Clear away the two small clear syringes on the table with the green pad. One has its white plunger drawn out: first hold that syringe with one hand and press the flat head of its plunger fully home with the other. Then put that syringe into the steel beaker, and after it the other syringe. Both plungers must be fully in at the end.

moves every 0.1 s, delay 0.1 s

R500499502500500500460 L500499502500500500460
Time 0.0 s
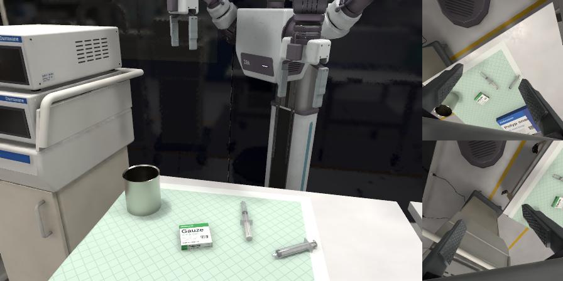C524 R475530502500600500556500417104e471458563 L553555439500600500556500417104e611467450

R500500502500500500460 L501503500502499503460
R501500502500500500460 L502508498505498508460e519521493
R501500501500500500460 L502514493508495513460e532532493
R502499501500500500460 L501517487509492518460e540546493
R501499502500500500460 L499518481509489519462
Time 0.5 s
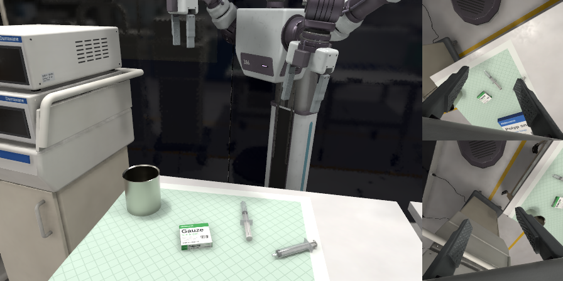C524 R475530501500600500556500417075e471458562 L553559437487599508559514421078e619474448

R501499502500500500460 L497518477508487519500
R500500502500500500460 L495518475508484517500
R499500502500500500460 L493518473508482515500
R499499503499500500460 L493519470509481512500
R500499503499500500466 L493521469511480510500
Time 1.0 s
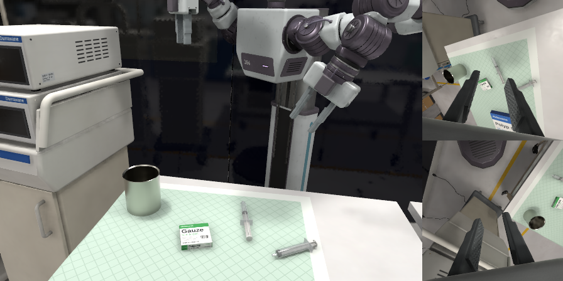C524 R475530501500600500557500418030e471458563 L551569423455588515569545443045e635499446

L491524471513480507500
L488527474515481503500
L483529477517483499500
R500500501 L480530481519484496500
L481528489518487494500
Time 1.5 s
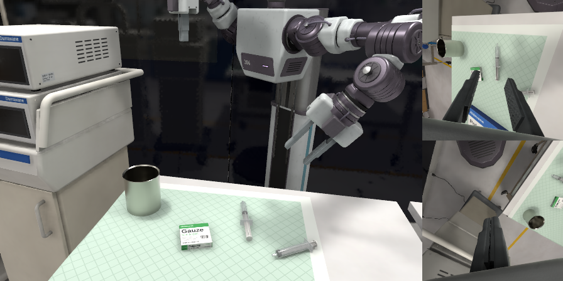C524 R476530502500600500557500418000e471458563 L544582409444580520578560480045e630512440

L484523497515490492500e457546479
L486518501512494491500e457526483
L486516502511495490500e458508486
L487515502510496489500e458496487
L488515502508497488500e458490488
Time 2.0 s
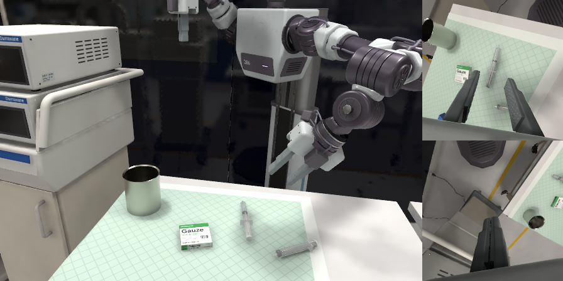C524 R475530502500600500557500418000e470458563 L536593407451581533586550507045e611530430

L488515502507497488500e456489488
L487519503507498484500e442488490
L485524504507499480500e422488493
L481527505503503478500e406490499
R499499502500500500500e504499496 L479528507500507478500e396499512
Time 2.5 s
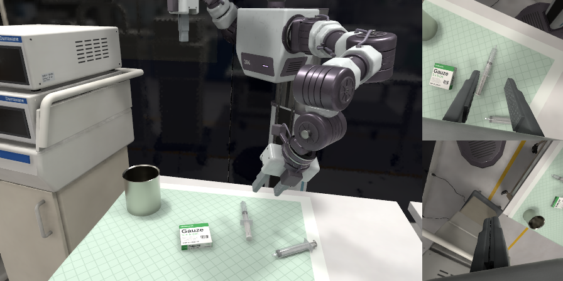C524 R475530501500600500557500418000e470458563 L529604407473586543596523515045e584524425

L479525509498510482500e404508520
L482520509496510487500e430512521
L489511509497508493500e459508515
Le482505508
L502502504
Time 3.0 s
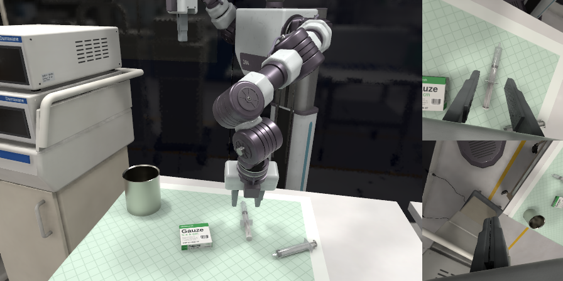C524 R475530502500600500557500418000e471457563 L520613409500591542600500500045e547525431

hold
hold
hold
R500500502
R501500503
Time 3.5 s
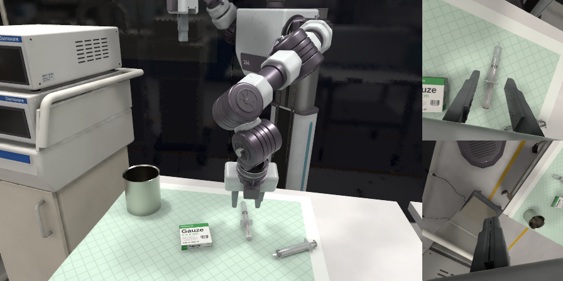C524 R475530502500600500556500417000e471458563 L520614409500591542600500500045e546526432

R501499503
R500499504
hold
hold
hold
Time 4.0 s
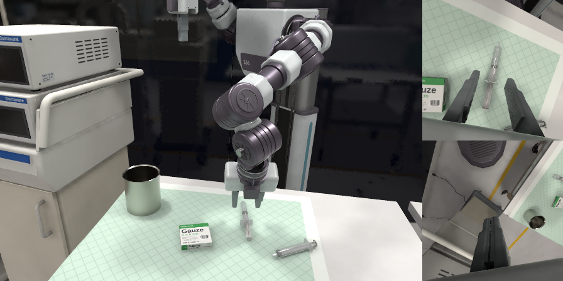C524 R475530502500600500557500418000e470458564 L520614409500591542600500500045e546526432

hold
L502508506500500500486e502504499
L503517509500499500500e508507497
L503522511e508512498
L502521509e503514500
L501519508
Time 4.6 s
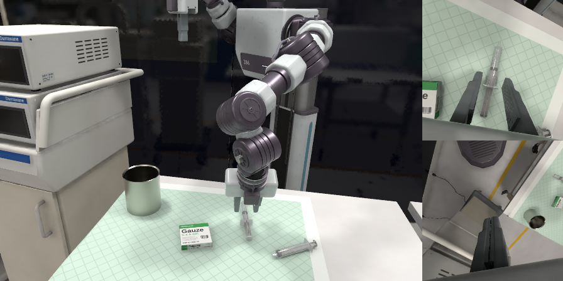C524 R475529502500600500557500418000e470458564 L521620411500590543600500501031e550528431

L501514506
L500509505
L501505504
hold
hold
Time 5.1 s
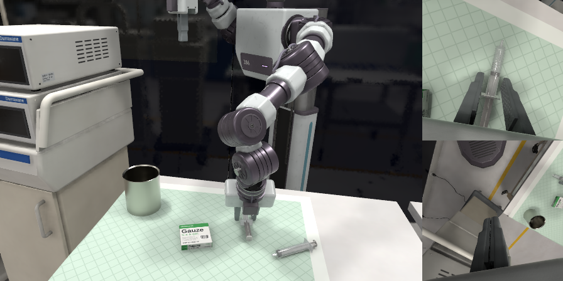C524 R475530502500600500557500418000e470458564 L521627413500591543600500501031e550532431

hold
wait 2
L501497504
L502497505
hold
hold
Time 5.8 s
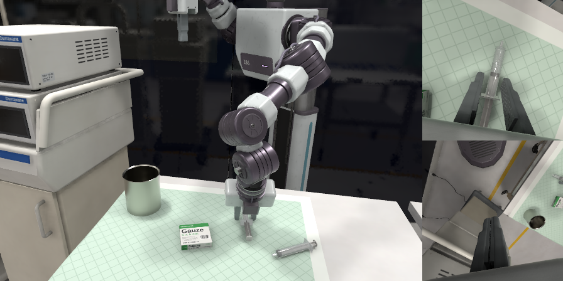C524 R475530502500600500557500418000e470458564 L521627414500591542600500501031e551532430

hold
hold
L500498503500500500469
hold
hold
hold
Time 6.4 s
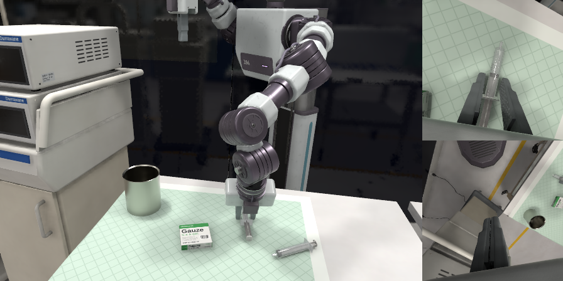C524 R475530502500600500557500418000e470458564 L521627414500590543600500501022e551532430

hold
hold
hold
hold
R500501499500499500500 L502493503
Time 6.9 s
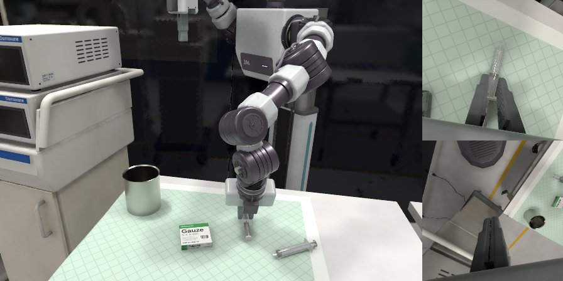C524 R475530502500600500557500418000e470458564 L521627414500590543600500501015e551532430

R498503494499498499500e503502494 L501481503500502501500
R497506488497496498500e502502494 L499471503500508505500
R495508484495493498500 L496468505500517511500
R493509481494491497500 L491472509500524515500
R492509479494490497500 L486477512500527517500
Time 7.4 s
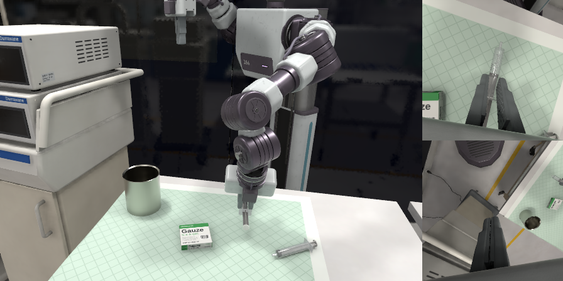C524 R474532497502600497561496421000e471458562 L520618414498591542599507489015e556525428

R492510478494490497500 L482482513500527517500
R493510478494490498500 L479485513499527517500
R493510479493491498500 L478486514499527518500
R493509479493491498500 L477486515498527518500
R493509479493491498500 L478486515498526518500
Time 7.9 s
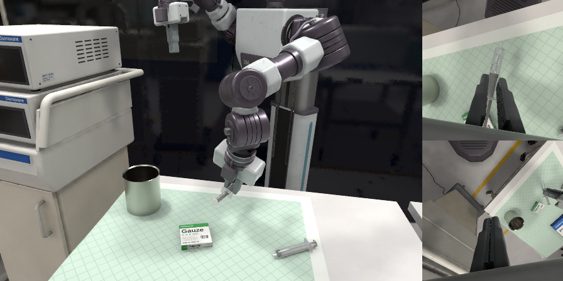C524 R470537485509599488573486434000e468464558 L510609419491589544577534446015e559518427

R493509479493491498500 L478486514497526518500e495489503
R493509478493491498500 L478486514497526518500
R493509479493491499500 L478486514496526518500
R493510479493491499500 L478487514496526518500
R493509479492491499500 L478487513496526518500
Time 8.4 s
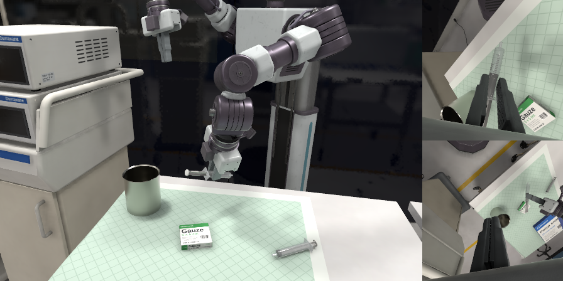C524 R466542474515597479582476448000e465471553 L499602426484588545530548418015e559513428

R493509479492491499500 L478486514495526518500
R493509479492491499500 L478486514494525518500
R494509479493491500500 L478486514494525518500
R495510479492491500500 L478486513494525519500
R497512481492492500500 L478487514494525519500
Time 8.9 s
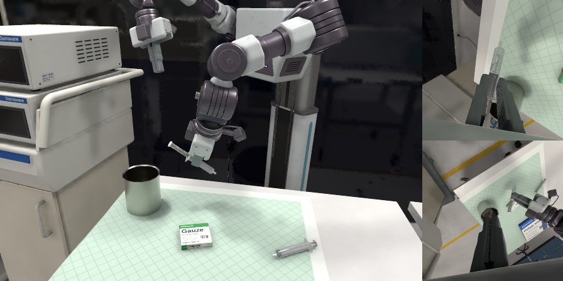C524 R462547462521593470589469466000e464478547 L487596432478586546476541412015e557509429

R499515483492492500500 L478487514493525518500
R503518485492492500500 L477486514492525518500
R505519488492492500500 L478486513492524518500
R508520490493493500500 L480487513493522517500
R509520491495496500500 L483488511494518514500
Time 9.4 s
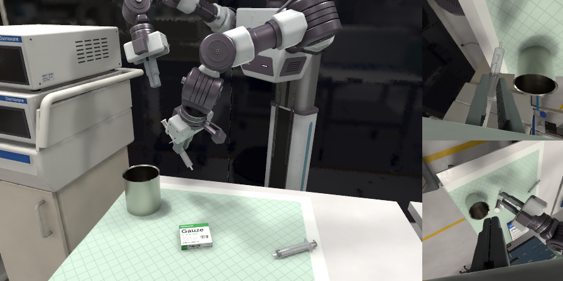C524 R462555453526589462592465484000e462487544 L476590438471583547430515430015e553505430

R508519492497498500500 L488491508496512510500
R506515494 L494495505
R504509497 L499498503499501501500
R502504500
hold
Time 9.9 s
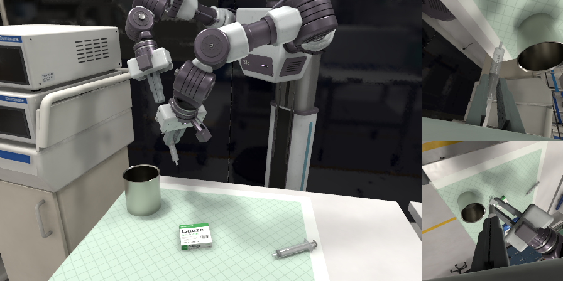C524 R465564448528587459593465489000e461493541 L470587441468582547417500443015e552504431

hold
hold
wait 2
R502499501 L501500501
R502498501 L501500500
hold
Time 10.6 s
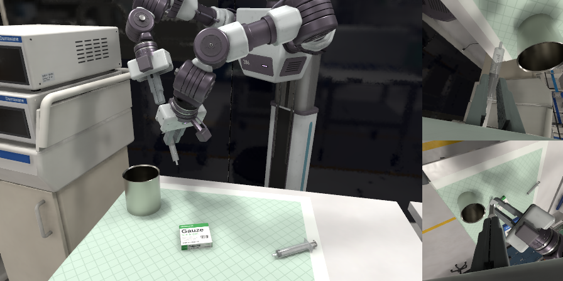C524 R465564448528587459593465489000e461493541 L470587441468582547418500443015e551504431

hold
hold
R502507500
R504514497
R506518495500499499500
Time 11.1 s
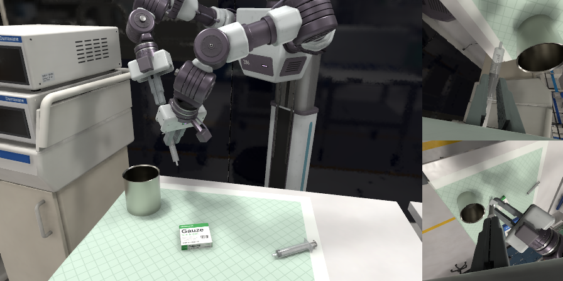C524 R466566447528587459593465489000e461494541 L470587440468582547418500443015e551504431

R506516494
R506515494
R506515495
R506515495
R506515495
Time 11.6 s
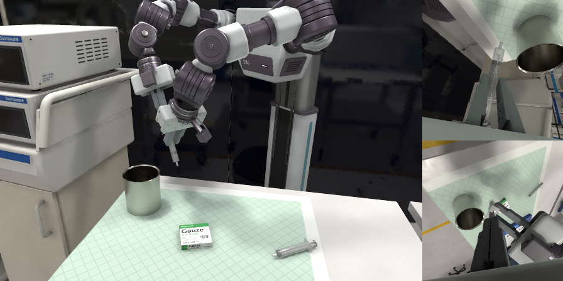C524 R468574443529586459593464490000e463500536 L470587440468582547418500443015e551504431

R505512496
R504509497
hold
R502503501
hold
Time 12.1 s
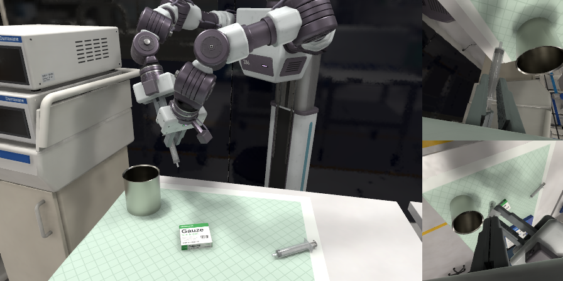C524 R470578441529586459593464490000e465504534 L471588440468583547418501443015e551504431

hold
R498488508
R494474515e493479513 L497495503501500501500
R492460523e489470521 L491494498501494502500
R495457529 L482492493501488503500
R501455531 L473488487502481504500
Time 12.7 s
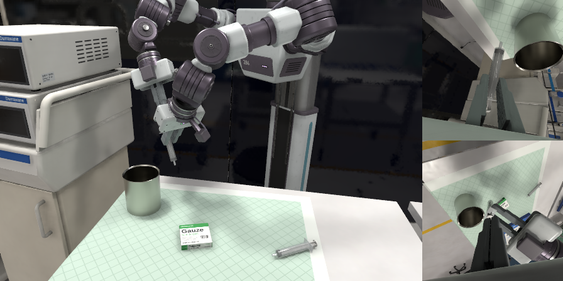C524 R467568447529586459593464490000e461496539 L468586439464581546421500439015e551505431

R506458533 L466486483503477505500
R511460534 L464486482505475506500
R514461535 L465487482505476507500
R515462535 L473494486505481506500
R515462535e497475530 L482503491503487504500
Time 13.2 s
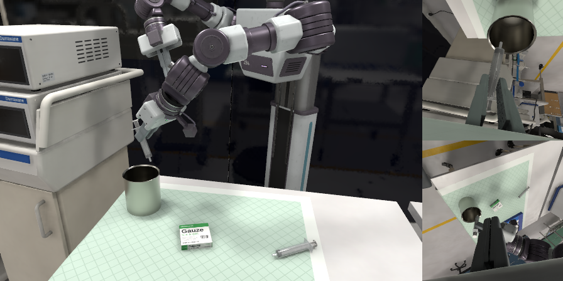C524 R471548463529586458593464490000e455482556 L451580430442574533449499414015e552510430

R515462535 L491505496
R515461535 L497502499500498501500
R515461536
R515462535 L501499502
R513469529
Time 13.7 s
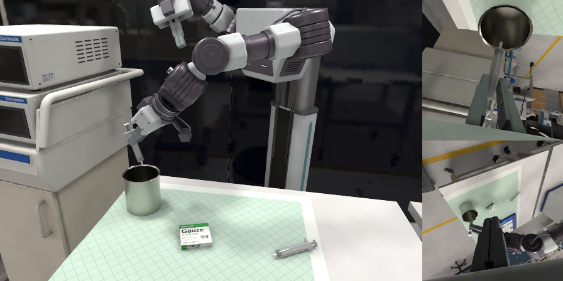C524 R478529480529586458593464490000e453470573 L447582428438572530456500410015e551514430

R510478522
R505488512
R502495505
hold
hold
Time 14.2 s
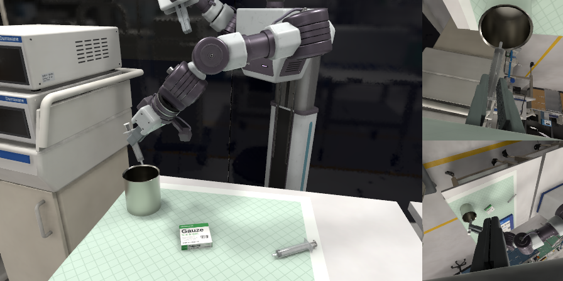C524 R481521487529586459593464490000e454466580 L447582428438572530456500410015e551514430

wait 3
L501498502
hold
L500498502
hold
hold
L501499502
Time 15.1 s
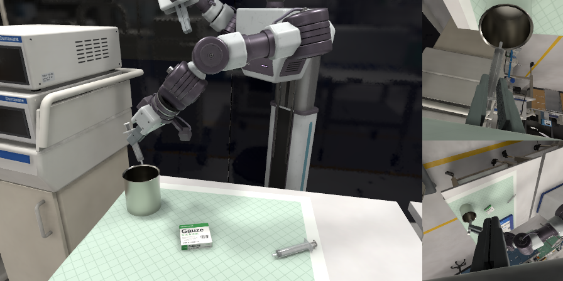C524 R481521487529586459593464490000e454466580 L447581428438572530456500410015e551514430

L501506501
L501517500
L501531500
L501543500500499501500
L500547501
L501545501
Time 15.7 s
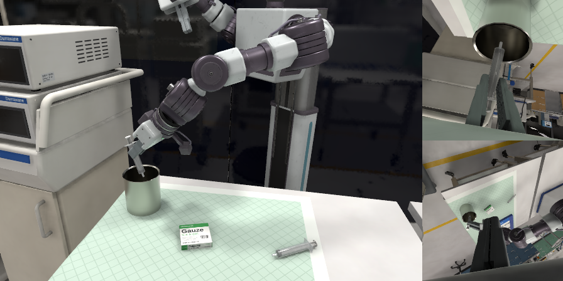C524 R481521487529586459593464490000e454466580 L448593428437572530457500410015e550521430

L500535501
L501526501
L500517502e491509505
L501509502
L501503501
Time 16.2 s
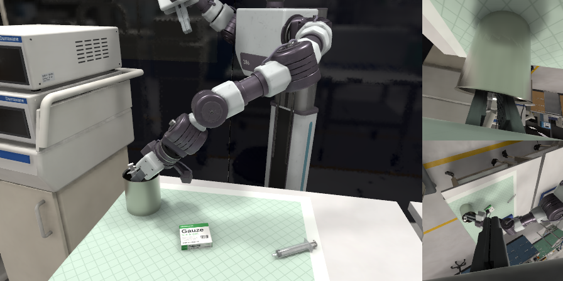C524 R481521487529586459593464490000e454466580 L447610428437571530457500410015e547531432

L501500501
hold
hold
L501499502500500500512
hold
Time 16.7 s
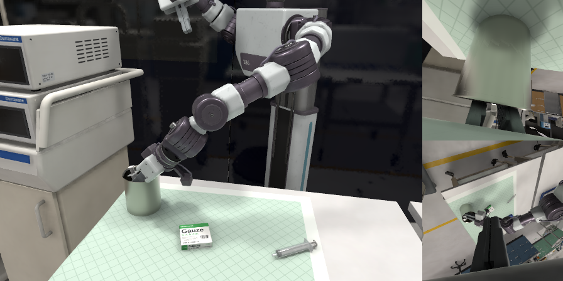C524 R481521487529586459593464490000e454466580 L447611428437572530457500410015e547531432

hold
hold
hold
hold
L505493499
L513484495
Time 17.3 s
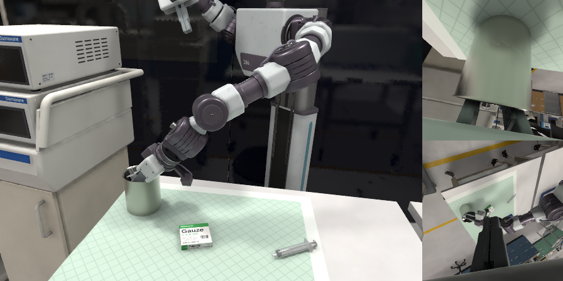C524 R481521487529586459593464490000e454466580 L448611428437571530457500410027e547531432

L524472490
L533463486
L539462483500497498500
L544470481500493497500
L550482480500490495500
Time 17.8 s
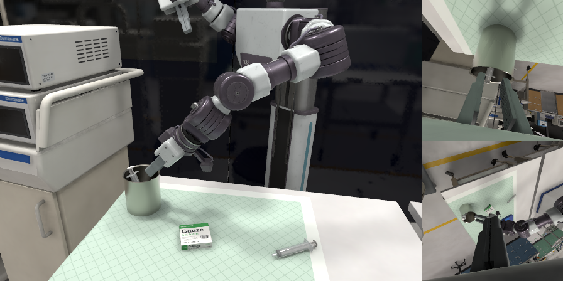C524 R481521487529586459593464490000e454466580 L462597421437572528460500408027e561522427

L554496479500488495500
L555503479500487495500e545495498
L557507479500487495500
R500499502 L556506479499487496500
L557507479499486496500
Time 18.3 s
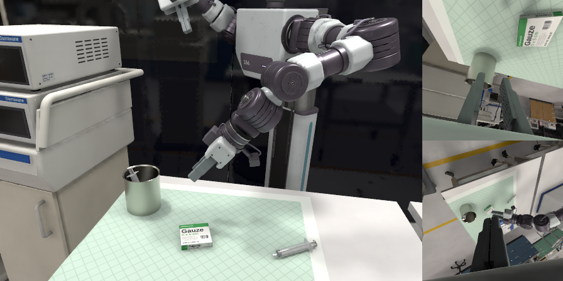C524 R481521487529586459593464490000e454466580 L489596410438577514481502402027e586518425

L556506480500486497500
L556506480500487497500
L557506479499487497500
L556506479499486497500
L556506479499486498500
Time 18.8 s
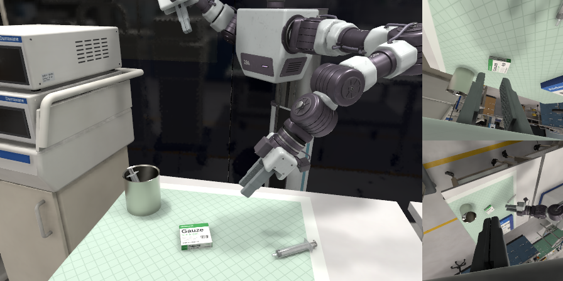C524 R481521487529586459593464490000e454466580 L518600399441581498505502400027e610520429

L557508479500486498500
L555512479499486499500
L551517478499486499500
L541523481499489499500
L524525487499493499500
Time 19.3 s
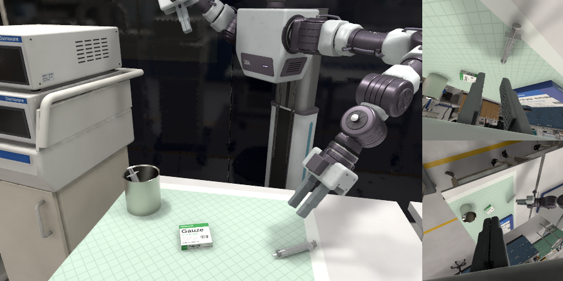C524 R481521487529586459593464490000e454466580 L546606387445582483529500404027e627523438

L509520494
L501509498
L500501501500499500500
hold
hold
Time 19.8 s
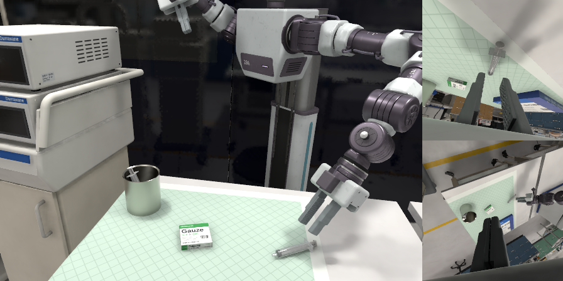C524 R481521487529586459593464490000e454466580 L549613385446582481534500406027e628524438

hold
hold
L498499500
L498499500
hold
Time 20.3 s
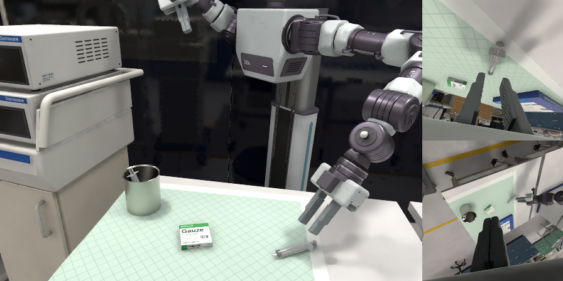C524 R481521487529586459593464490000e454466580 L549613385446582481534500406027e627524438

hold
L499508501499500502503
L496517500498499504500
L494523500499499504500
L493522500499500503500
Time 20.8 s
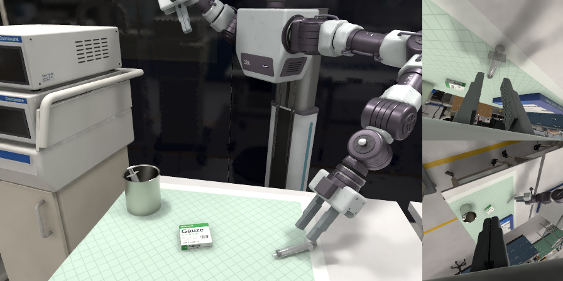C524 R481521487529586459593464490000e454466580 L548618384444580479534500406030e626524437

L494519500499500502500
L495514500
L497507500
L499504501
hold
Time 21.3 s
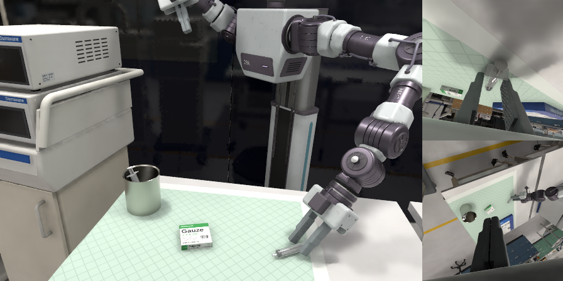C524 R481521487529586459593464490000e454466580 L545626383442579479534500406030e620527434

L500500501
hold
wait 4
L501498502
hold
hold
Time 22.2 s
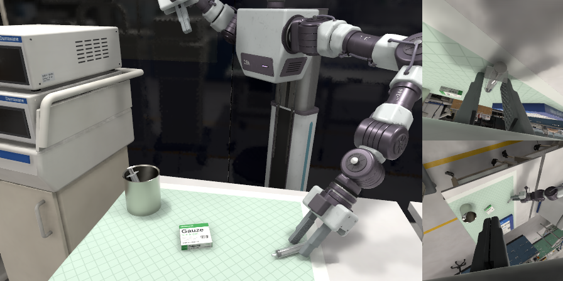C524 R481521487529586459593464490000e454466580 L545626383442579479534500406030e620527434

hold
L500499501500500500470
hold
hold
hold
hold
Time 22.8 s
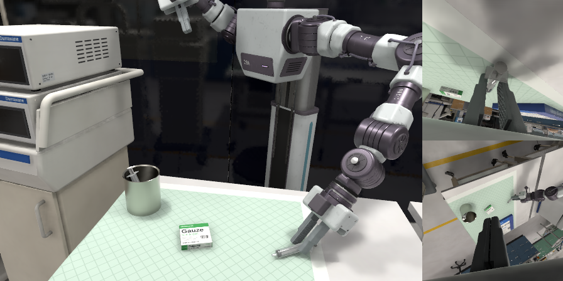C524 R481521487529586459593464490000e454466580 L545626383442579479534500406017e620527434

hold
hold
hold
L501491501499501500500
L501478501498502499500
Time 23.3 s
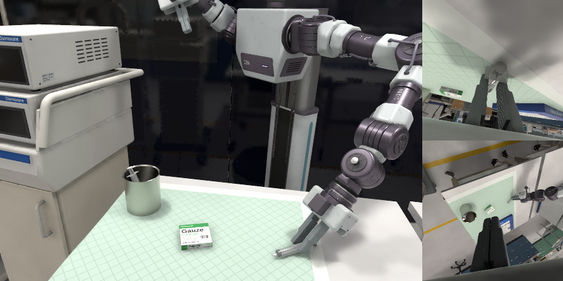C524 R481521487529586459593464490000e454466580 L545626383442579479534500406015e620527434

L495467504494507496500
L483461509488515492500
L471464514484521488500
L461472518483524486500
L455479520483526486500
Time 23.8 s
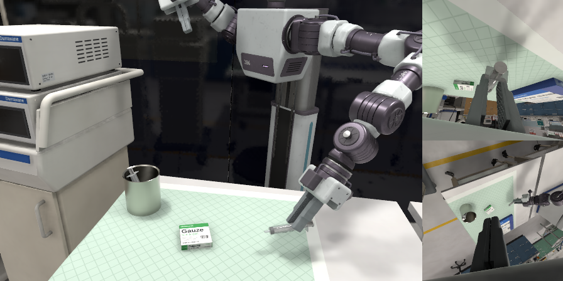C524 R481521487529586459593464490000e454466580 L540612386446581477516484403015e623524435

L454481521483526486500
Re501499497 L455481521484526486500e456488484
L456480521484526486500
L456480521485527485500
L456481522486527485500
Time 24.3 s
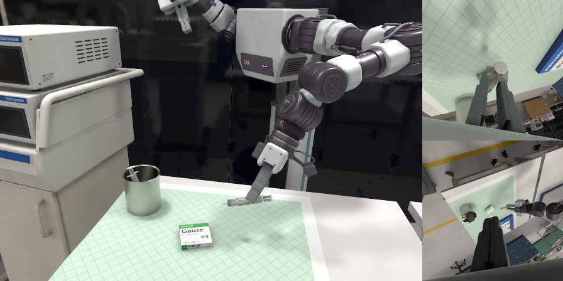C524 R481521486529586459593464490000e454466580 L517602395456586476466459415015e605519428

L455480521487527485500
L456480521487527485500
L456480522488528486500e437477503
L457481522489528486500
L457481521489527485500
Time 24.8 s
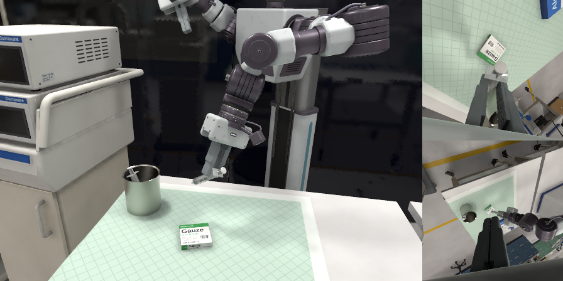C524 R481521487529586459593464490000e454466580 L494593405467591474422458454015e576510425

L457480521490527485500
L456480521491528485500
L457481521492529485500
L456484522492529485500
L455487522493529485500
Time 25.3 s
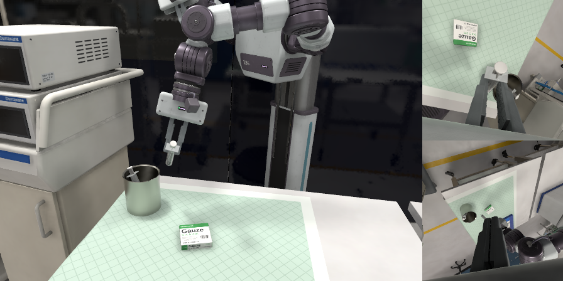C524 R481521487529586459593464490000e455466580 L472584415478594473402478504015e545499435

L460495520494525487500
L472505514496519491500
L485510508497512495500
L495506503
hold
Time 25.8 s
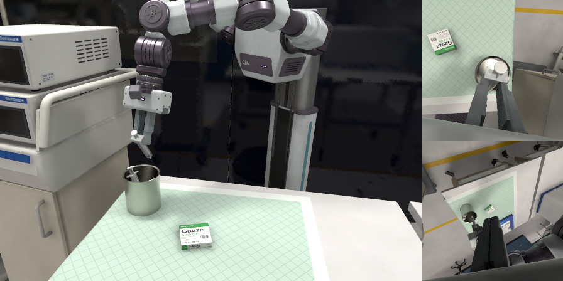C524 R481521487529586459593464490000e455466580 L454584423487595472409500542015e522498450

L502499501500500500500
hold
hold
hold
hold
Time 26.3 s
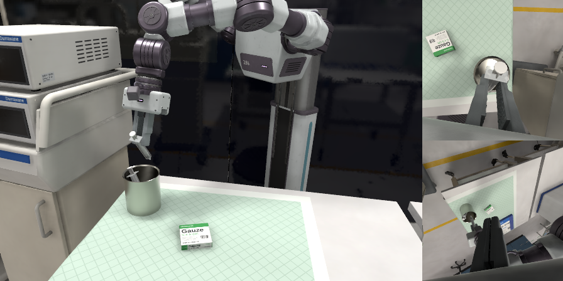C524 R481521487529586459593464490000e455466580 L454584423487595472410500543015e522499451

L503499501
L503500500
hold
hold
hold
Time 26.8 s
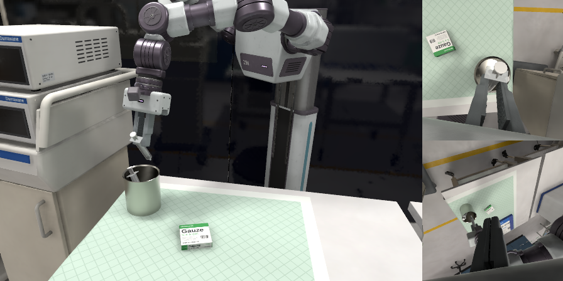C524 R481521487529586459593464490000e455466580 L455584423487595472410500543015e522499451

L502509499496500498500
L503520496492501496500e484512511
L504532494488501493500
L504536493485501492500
L503541496488501494500
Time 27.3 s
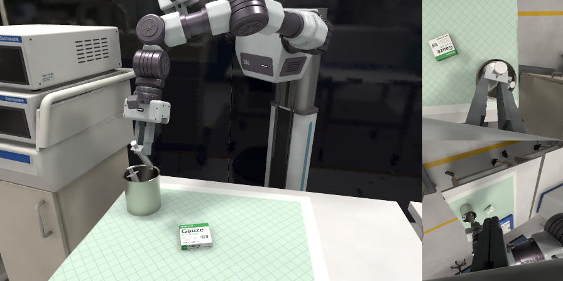C524 R481521487529586459593464490000e454466580 L455591421491593463410509544015e517502454

L502540498493501497500e486539510
L502533499
L503524500
L502513500e498517502
L502507501e499515500
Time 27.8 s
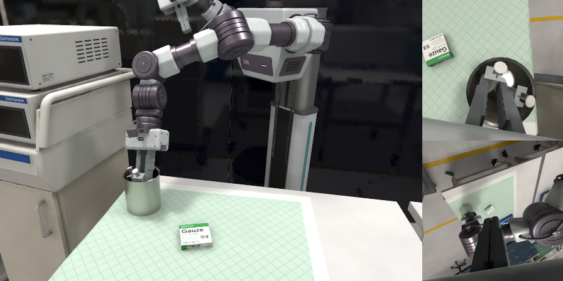C524 R481521487529586459593464490000e454465580 L456609419497588453412519543015e511517458

L502503501e498509501
Le497505502
hold
L501498501
hold
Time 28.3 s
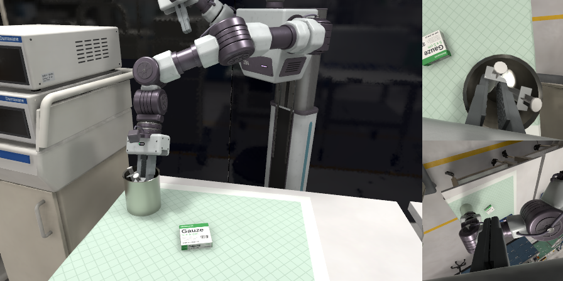C524 R481521487529586459593464490000e454466580 L456612419496588453412519543015e512520457

hold
L501499501500499500510
hold
hold
L502499501
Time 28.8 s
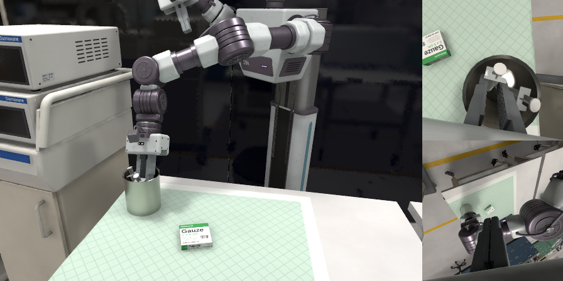C524 R481521487529586459593464490000e455466580 L456612419497588453411519542021e511520458

L502497502
L502490506
L503480511
L503468517
L504459520
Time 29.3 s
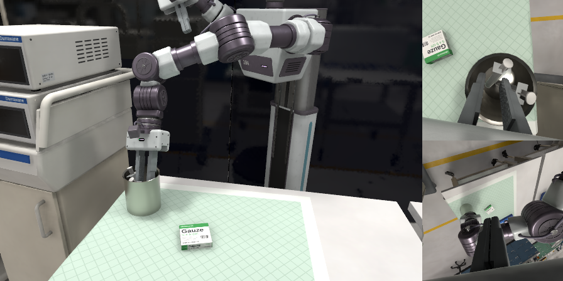C524 R481521487529586459593464490000e455466580 L456608421497588453411519542025e512517457

L508454515
L514454505500500500500e511463496
L521458491e517463491
L525463480e521466489
L523472479e519475490
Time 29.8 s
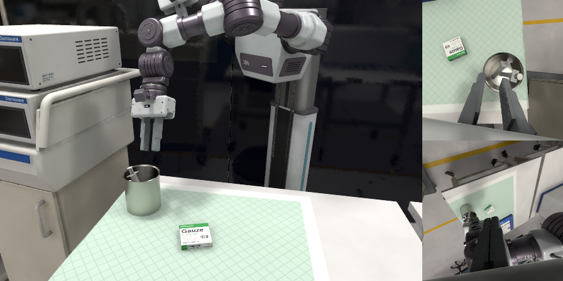C524 R481521487529586459593464490000e454466580 L460587425496588453412519543025e518500454

L517479483e514483494
L509488492
hold
hold
hold
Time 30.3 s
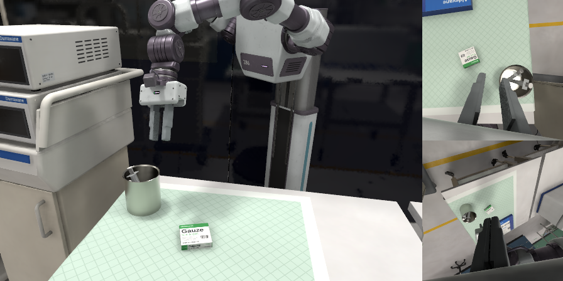C524 R481521487529586459593464490000e454466580 L467578418496588453411519543025e525492451

hold
L502499501
hold
hold
hold
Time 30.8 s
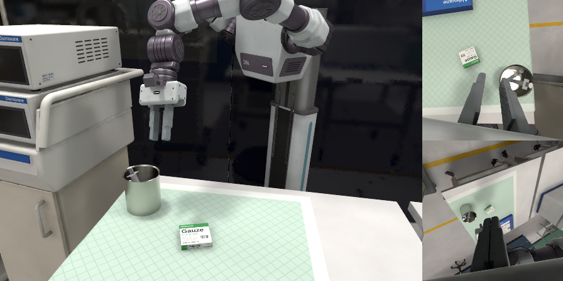C524 R481521487529586459593464490000e454466580 L467578418496588453411519542025e525492451

hold
hold
hold
hold
hold
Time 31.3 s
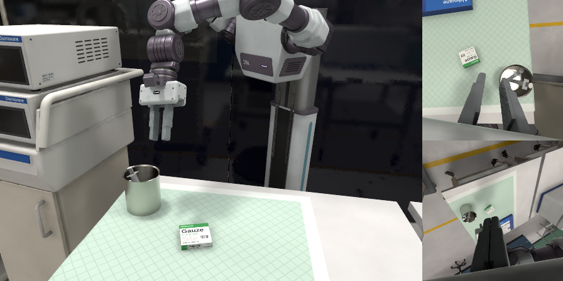C524 R481521487529586459593464490000e454466580 L467578418496588453411519542025e525492451

hold
hold
hold
hold
hold
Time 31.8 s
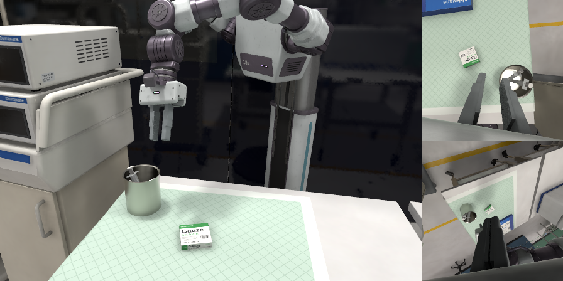C524 R481521487529586459593464490000e454466580 L467578418496588453411519542025e525492451

done
